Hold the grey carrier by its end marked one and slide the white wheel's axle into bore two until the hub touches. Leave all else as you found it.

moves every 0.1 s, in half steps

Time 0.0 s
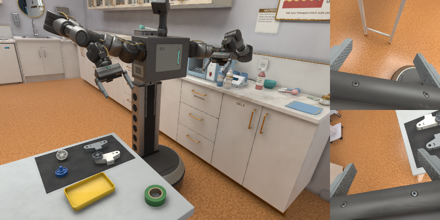C523 R459568453556564447423518439110e368505519 L573555531451561437425507566110e645538615

R500500500500500500497
R494504493500502500500
R484510482499504502489
R465520458499508504500
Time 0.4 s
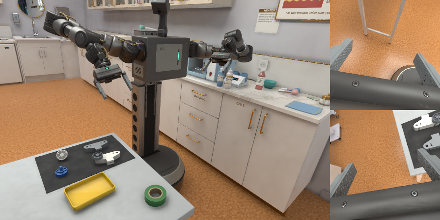C523 R457569450554564446421517440110e368505519 L573555531451561437425507566110e645538615

R444530437497512505480
R428540419496516507500
R420544413497518509476
R418546412497518509500
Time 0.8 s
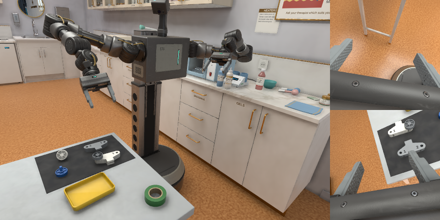C523 R443576435546565440415512449081e367509517 L573555531451561437425507566110e645538615

R418546412495518510491
R416546412495520510500
R416546414495520510492
R419550416497520509500
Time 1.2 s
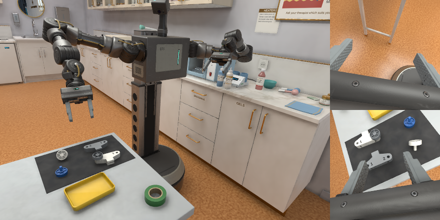C523 R427586417533566433409505459064e368513511 L573555531451561437425507566110e645538615

R426554418497518509497
R446560428496514507500
R469566438497510505500
R489562455
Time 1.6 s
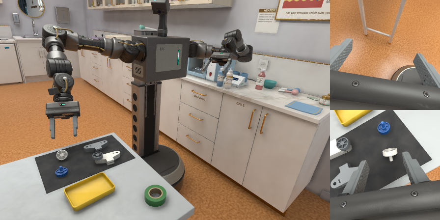C523 R417598404525566429406500467061e371521502 L573555531451561437425507566110e645538615

R500550471498502501500
R504528486
hold
R502500499
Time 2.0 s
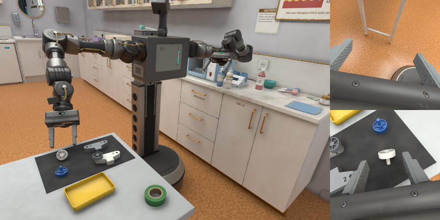C523 R417603401525566429405500467061e373526498 L573555531451561437425507566110e645538615

hold
hold
R499504496500504500496
R500510492500506500492
R502518485500506500500
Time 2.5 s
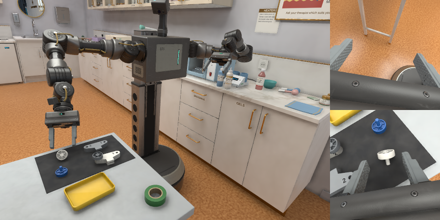C523 R417604400523566428405500469053e373526497 L573555531451561437425507566110e645538615

R503524480500506500500
R502524479
R505522482
R504514486
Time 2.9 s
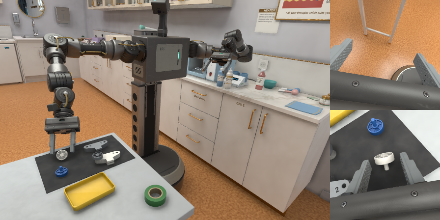C523 R418608396521566428404500472053e375531494 L573555531451561438425507566110e645538615

R504510493
R501504496
hold
hold
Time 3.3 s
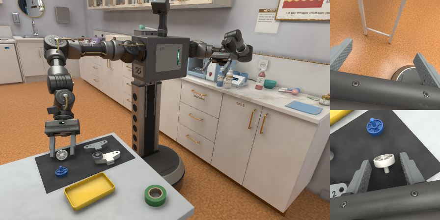C523 R418610395521566428404500472053e376532493 L573555531451561437425507566110e645538615

R500500500500500500460
R500500500500500500460
R501500502500500500460
R501500502500500500464
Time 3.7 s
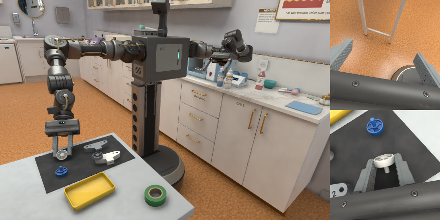C523 R418610395521566428404500472034e376532493 L573555531451561437425507566110e645538615

hold
hold
R500490500 L496502493503496503500
R504478501 L489504484507492508492
R521462506502494499500 L480506468513486515500
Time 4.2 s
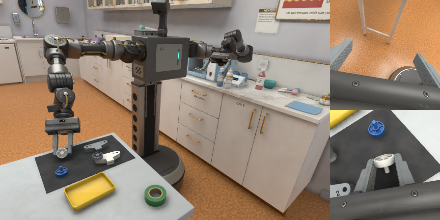C523 R419607396521566428404500472034e376531493 L571555529451561438423503563105e645538613

R541452513506488498500 L472510456517480522485
R573446520509480495500 L468512447520476525500
R598446529510474493500 L467514443522474527494
R618450538512470492500 L464512442522474527500
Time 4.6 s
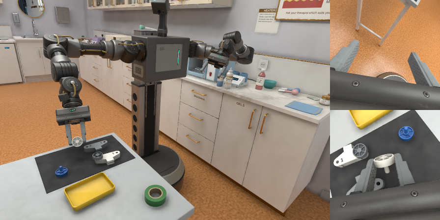C523 R434597400533569435409505459034e376530494 L565558519450561439415480549089e642539601

R621456542514468492500 L465512444522474527493
R624464547514468492500 L465512444522472527500
R625472551514468492500 L466512441523472529493
R622482554512470492500 L465514444521474527500
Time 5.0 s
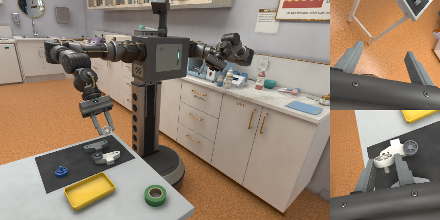C523 R458590409549572450420514441034e379535489 L558560507450562439414458528075e636540588

R623484556512470492500 L465514444521474527494
R623486562512470492500 L465512444522474527500
R620484567513470494500e549534454 L465512444523474529494
R616486574513472494500 L464512442523474529500
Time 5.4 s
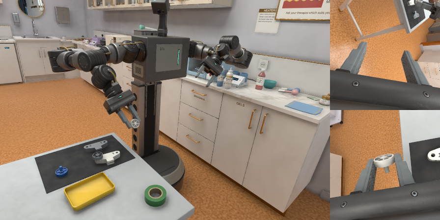C523 R481588422561572467434523428034e388542480 L551563496449561440421439506063e629543577

R613486579510472493500 L464514442521472527493
R610488582512472492500 L467512443521472527500
R608486585512472492500 L465512446520474525497
R601486587511472495500 L469512453516480520500
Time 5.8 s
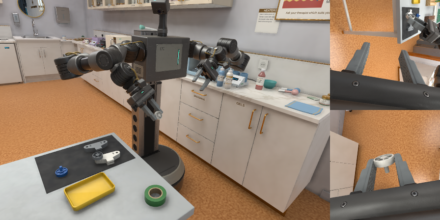C523 R503585438569571485450532420034e399548472 L544565485449561440434427483053e621545568

R597486594511472495500 L472516460513486515500
R591486603510472493500 L479516471507492508500
R584484609512472492500 L481518477503496503500
R577484606512474492500 L484516482
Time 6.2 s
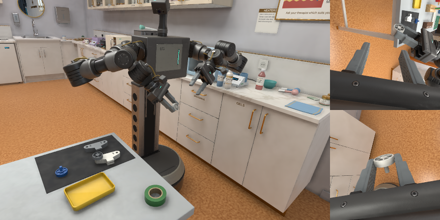C523 R520582458573569503467539414034e411552466 L540569479448561440439425476053e615547562

R573486599511476495500 L485516484
R556490575509480495500e549506481 L490512486
R538494551505486496500e532502488 L493510492
R516496527e515502495
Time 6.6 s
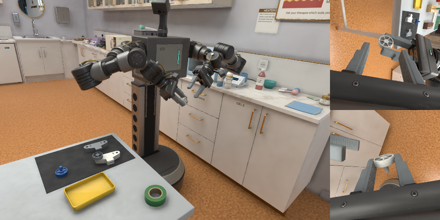C523 R530581471573566515478544413034e421554462 L538571476448561440439425476053e613549560

hold
hold
L500500500
hold
L497502497
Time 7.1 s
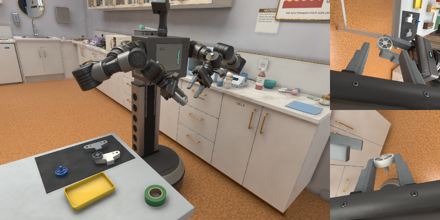C523 R530581472574566515478545413034e422555462 L538571476448561440439425476053e613549560

L491508492498498501500
L485516486
L479524477498498501500
L476526474498498501500
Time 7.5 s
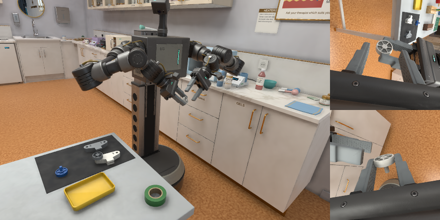C523 R530581472574566515478545413034e422555462 L535575473449560439439424476053e610551559

L476526474
L482520480
L488514487
L496506493
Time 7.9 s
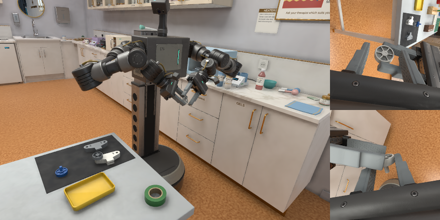C523 R530581472574566515478545413034e422555462 L531579469449560438439424476053e606554556

L497502497
hold
hold
L500500500499500498460
L501500502500500500460
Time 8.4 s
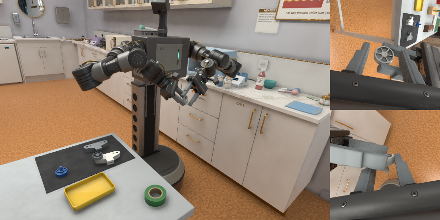C523 R530581472574566515478545413034e422555462 L531579469449560438439424476053e605554556

L501500502500500500460
hold
L500498500500500500461
hold
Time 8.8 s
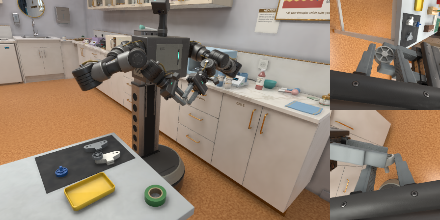C523 R530581472574566515478545413034e422555462 L531579469449560438439424476033e606554556

hold
L500500500
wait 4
R501500502500500500520
hold
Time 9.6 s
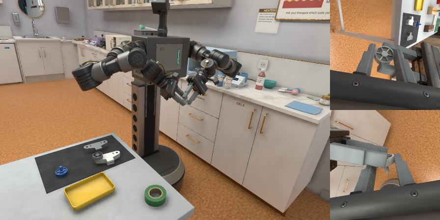C523 R530581472574566515478545413041e422555462 L531579469449560438439424476033e606554556

hold
hold
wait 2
R498496499
R491490497
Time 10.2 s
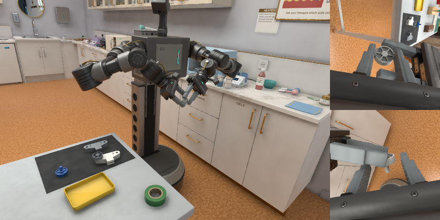C523 R530580472574566515478545413054e422555462 L531579469449560438439424476033e606554556

R477480492500502500503
R458470485502506501500
R440470468506516505504
R427482444509534510500
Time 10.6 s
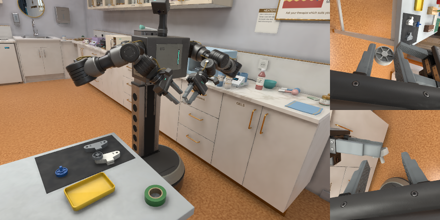C523 R521575467573567512471546416058e415551464 L531579469449560438439424476033e606554556

R419498424513552515500
R417512410516564518500
R412522407518570520500
R406526409518572520500e460474520
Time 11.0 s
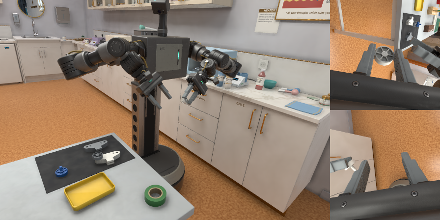C523 R505578450565575490434549442058e405546468 L531579469449560438439424476033e606554556

R400526415516572520500e465462517
R395524419517574522500e471458515
R390524424519576522500e482462509 Le500502500
R388524431519576522500e490468507
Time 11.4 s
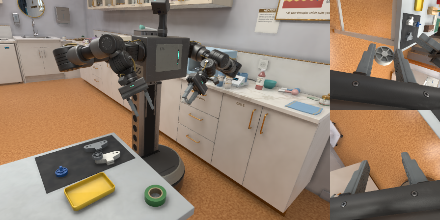C523 R484583434544585472410542488058e399539472 L531579469449560438439424476033e606554556

R390524439517572522500e497464503 Le500500500
R402522450516564520500e501454502 Le500500500
R408520458516560518500e506448500
R410520464516560518500e510442499
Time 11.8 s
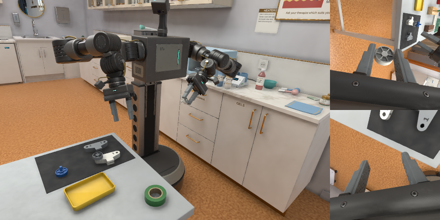C523 R465587425520593469410530532058e398531472 L531579469449560438439424476033e605554556

R407524467516564520500e516440497
R414532471518558518500e522444496
R431542477519546515500e530462489
R456544486518528511500
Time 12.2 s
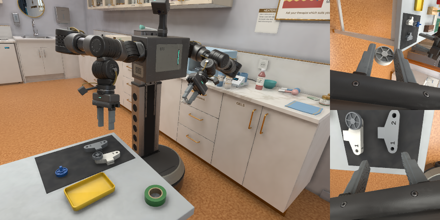C523 R449594419500597477425515565058e402521471 L531579469449560438439424476033e606554556

R480540496514512506500
R496526499509504502500
hold
hold
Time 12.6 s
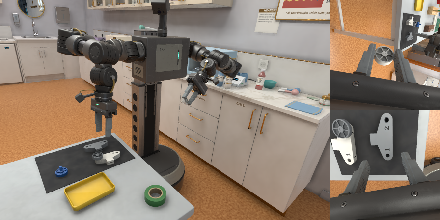C523 R448599419498598483427510568058e405521470 L531579469449560438439424476033e605554556

hold
R500500500
R500500500500500500496
R501506502504500501500
R501516502510500499490
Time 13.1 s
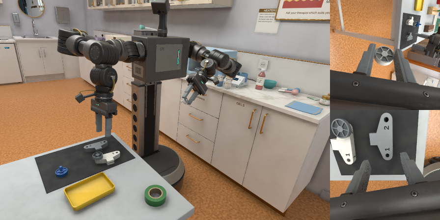C523 R448599419497599485427509568048e405521469 L531579469449560438439424476033e605554556

R501530502516500499500
R500544500521500500500
R500548500517498501500
R500544500510498499500
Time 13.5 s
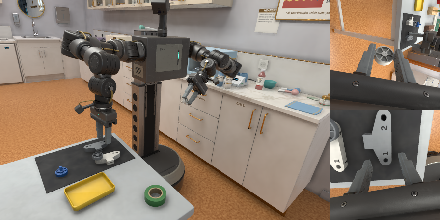C523 R448608419497600496427501568048e411523466 L531579469449560438439424476033e605554556

R501532502504500499500
R499522502
R500512500
hold
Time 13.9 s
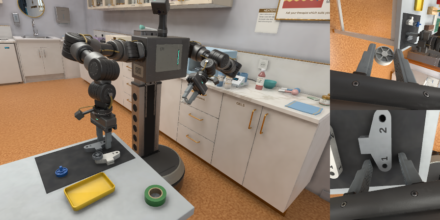C523 R448612419498600497427500568048e412525465 L531579469449560438439424476033e605554556

hold
R501498502500500500460
R501498502500500500460
R500498500500500500460
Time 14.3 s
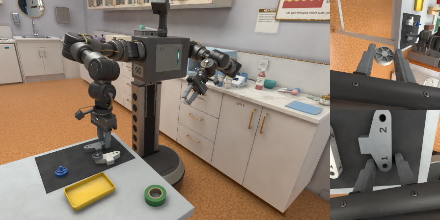C523 R448612419498600497427500568029e412525465 L531579469449560438439424476033e605554556

R500500500500500500464
hold
hold
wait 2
R501492502 L502496501496504495500
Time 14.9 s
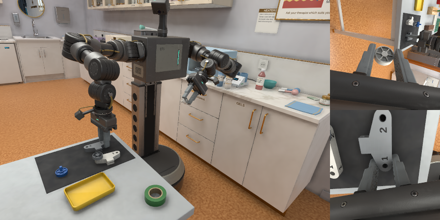C523 R448612419498600497427500568025e412525465 L531579469449560438439424476033e605554556

R502480501500498500500 L506492500494510487500
R518464503496490499500 L510488499487520479500
R538452508489480497500 L515484500483528472500
R568446511479464494500e488476510 L519482501482534466500
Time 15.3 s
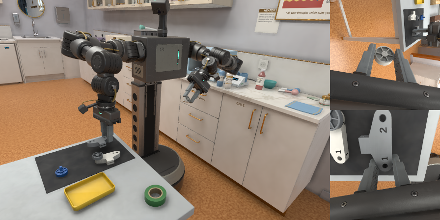C523 R453605420500600492421504562025e411523466 L533577469450563440426433493033e606549555

R592446516472452490500e490476509 L521478500480536462500
R611450522469444488500e495482506 L519478501479536463500
R616456526471442488500e504486501 L519478501479536463500
R618464532478440488500e513486496 L520480498479536463500
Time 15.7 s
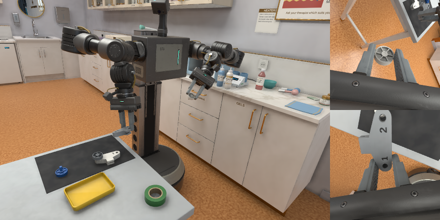C523 R474595424513596475405520526025e411519467 L537572469452567443413456521033e607540555

R620474540482438489500e525484493 L520480498478538461500
R620482546485440490500 L520480498480536462500
R619486550486442489500 L520478498480536462500
R619486557487440491500 L520478498479536463500
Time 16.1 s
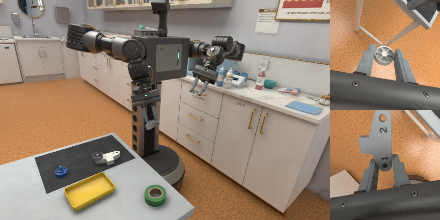C523 R497592433530592474405526485025e417516465 L541568468456571445414484547033e607530555

R614488562489440491500 L520480498479536463500
R610488570489442491500e550488487 L520478498479536463500
R606488575489444491500e553486489 L520478498479536463500
R600488579487442491500e553490489 L520480498479536463500
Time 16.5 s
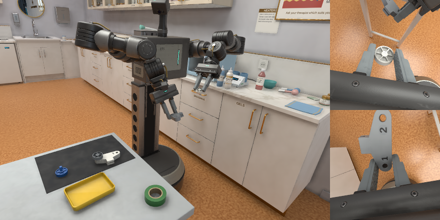C523 R518589447543588481420528448025e427514462 L545564468461573444427513568033e606521556

R600488583487440491500e559494489 L523486500481534464500
R593490589487440491500e560494491 L525498499486526473500
R588488595489440493500 L523510500491518482500
R580488595489442493500 L521520502
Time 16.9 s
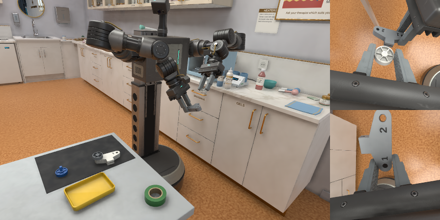C523 R536587465553585494449525418025e439513460 L549565467464575444443531577033e607517558

R572488589489446493500 L518524503497504497500
R552492570492458494500 L513520502
R538494549494470495500 L506512500
R518498524497486497500 L502504499
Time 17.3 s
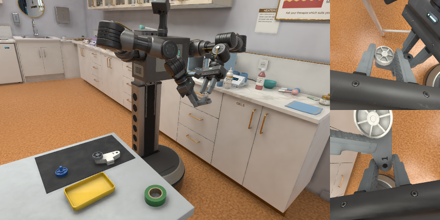C523 R546586477556583503473522406025e449512460 L552568468464574443444532577033e609519559

hold
hold
hold
hold
L502504501
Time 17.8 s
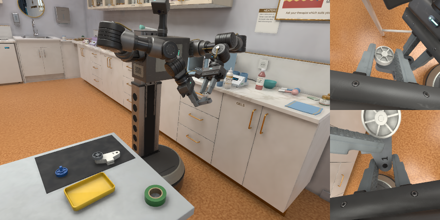C523 R547586478557582504474522406025e449513459 L552568468464574443444532577033e609519559

L505510503501498498500
L507510502
R500498500 L504506501
L502502501
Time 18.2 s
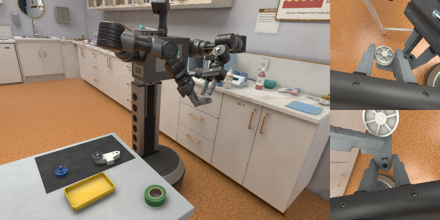C523 R547586478557582504474522406025e449513459 L553570468466575444444532576033e609520559

L501502502
hold
hold
L500502500
hold
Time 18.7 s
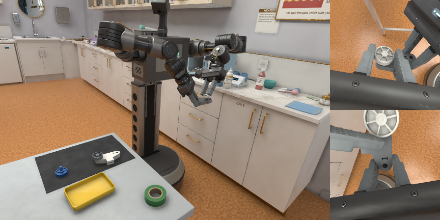C523 R547586478556582504474522406025e449512459 L553570468466575444444532576033e610520559

hold
L502500501
hold
hold
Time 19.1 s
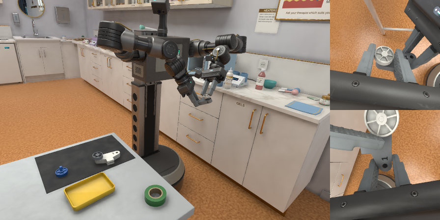C523 R547586478557582504474522406025e449512459 L553570468466575444444532576033e610520559

L501500502
hold
L500500500
hold
L502502499
L502502501
hold
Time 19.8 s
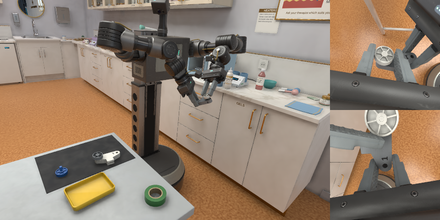C523 R547586478557582504474522406025e449512459 L553571468466575444444532576033e610521559

hold
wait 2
L502502501
L504504501
L504506501
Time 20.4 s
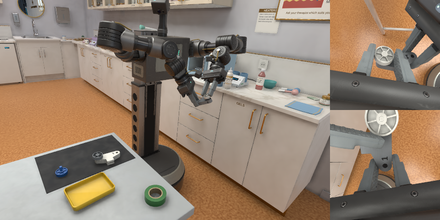C523 R547586478557582504474522406025e449512459 L553571468466575444444532576033e610521559

L504504501
L504504501
L504504501
L504506501
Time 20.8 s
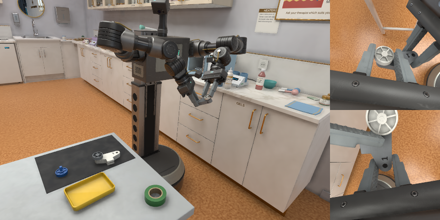C523 R547586478557582504474522406025e449513459 L554572468466575444444532576033e611522560

L504506501
L504504501
L502502501
hold
hold
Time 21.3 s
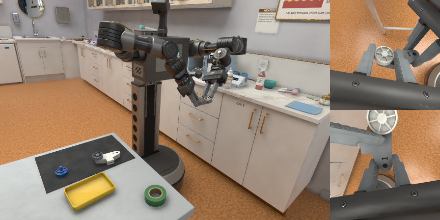C523 R547586478557582504474522406025e450512459 L555573468466575444444532576033e611522560

L501500502500500500520
hold
hold
hold
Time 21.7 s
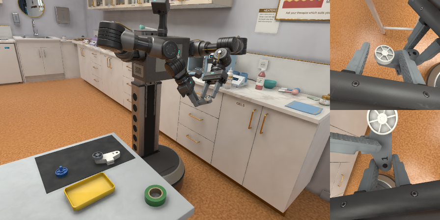C523 R547586478557582504474522406025e449513459 L555573468466575444444532576053e611522560

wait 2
L501496502
L504488507
R499500498 L507476517
R497500497500502500500e496496501 L510464528
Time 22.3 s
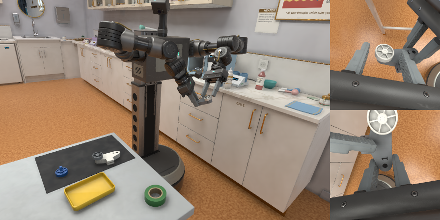C523 R547586477557582504474522406025e449513459 L556571470466575444444532576053e612521561

R487502483502510501500e486494502 L512454540
R470504461505524503500 L512452555
R448508436508538506500 L510458570
R431510414511552507500 L510460576
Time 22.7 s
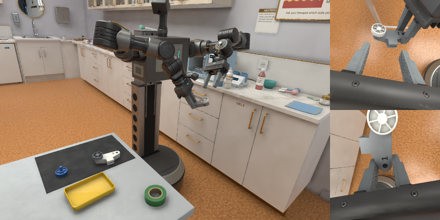C523 R541587471555583498460524411025e444512460 L558562480466575443444532576053e618516568

R420512405513558509500 L509464579
R411514403513562509500e438504508 L509464579
R406514409513562509500e440502509 L508472569
R402512414513560509500e441504511 L505480551
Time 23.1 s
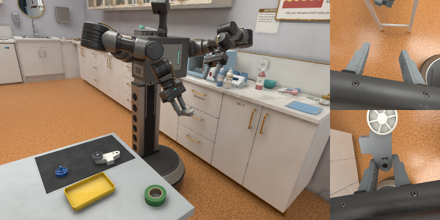C523 R525589452547587485428528437025e432514461 L560556494466575443444532576053e625512578

R395512420513558509500e441508513 L503488530
R392514423513558509500e446508514
R389514427513560509500
R387514435511560509500
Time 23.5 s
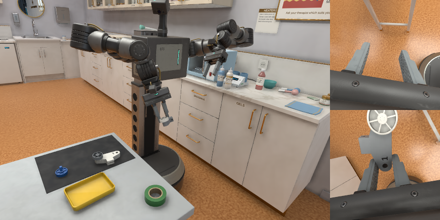C523 R504592437535591477408529473025e421516464 L560554498466575443444532576053e627510580

R383512443511560509500
R380512448513560509500
R376512453513560509500e461508516
R375514460514562511500e465506515
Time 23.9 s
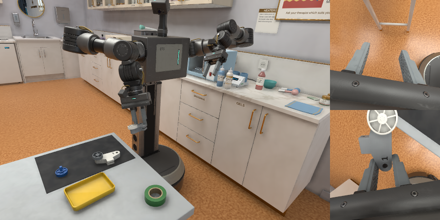C523 R480594426520595474404524514025e411519467 L560554498466575444444532576053e627510580

R375514466514564511500e470508513
R375516472515566510500e474510512
R386522480517562509500
R408532485521548508500
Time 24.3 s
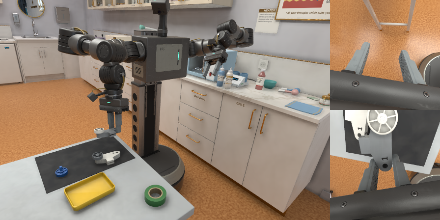C523 R456598420504598480418515555025e406521469 L560554498466575444444532576053e626511580

R436546490523532508500
R469556495524516505500
R491552498520506503500
R500540500511502501500
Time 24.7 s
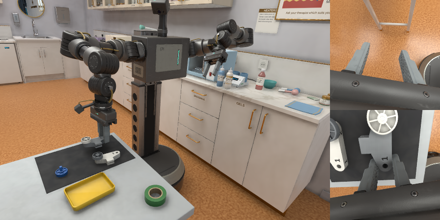C523 R448608419498600495427502568025e411524466 L560554498466575444444532576053e626511580

R501526502
R501516502
hold
hold
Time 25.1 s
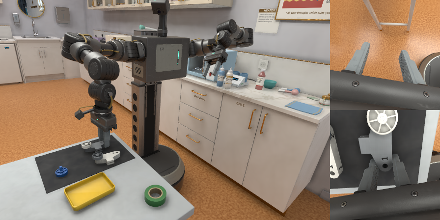C523 R448612419498600497427501569025e412525466 L560554498466575444444532576053e626511580

R502500499
hold
hold
R500500500502500499521
hold
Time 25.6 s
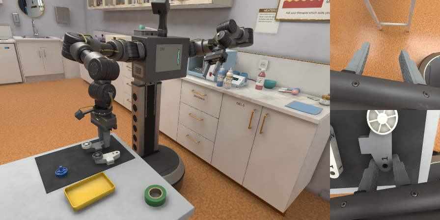C523 R448612419498600497427501569025e412525465 L560554498466575444444532576053e626511580

R500500500500500500500
hold
hold
hold
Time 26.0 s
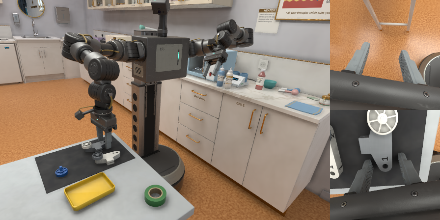C523 R448612419498600497427501569046e412525465 L560554498466575444444532576053e626511580

R501496502
R501488502
R501474502496500501500
R500458506492500500500
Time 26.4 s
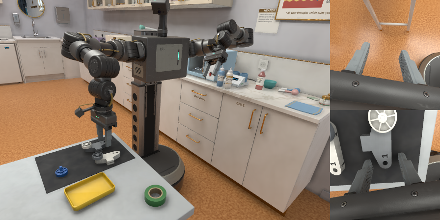C523 R448609419498600495427502569046e411524466 L560554498466575444444532576053e626511580

R500444515479500500500
R500432521465500500500
R500428527452500502500e431498541
R500426529446500501500e439494541
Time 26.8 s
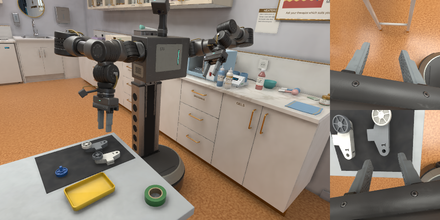C523 R448595424498596471427518566046e400523472 L560554498466575444444532577053e626511580

R501438525452500502500e458482533
R501454518465500502500e475480522
R501474510482500501500e489482512
R500490506e495490506
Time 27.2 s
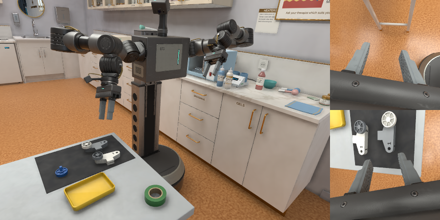C523 R448587427497587451427532560046e394520477 L560554498466575444444532576053e627510580

R501498502498500501500
hold
R500500500
hold
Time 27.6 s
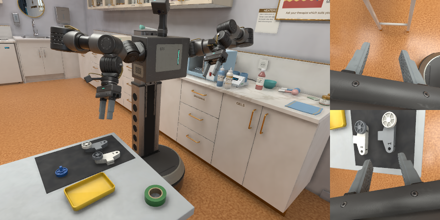C523 R448587427497587450427532560046e394520477 L560554498466575444444532576053e626510580

hold
hold
hold
hold
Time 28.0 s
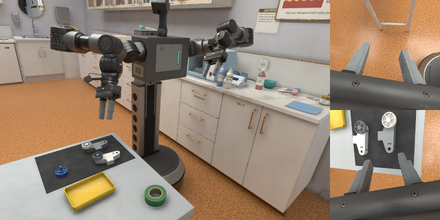C523 R448587427497587450427532560046e394520477 L560554498466575444444532576053e626510580

hold
hold
hold
hold
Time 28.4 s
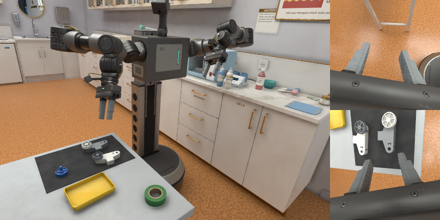C523 R448587427497587450427532560046e394520477 L560554498466575444444532576053e626510580

done
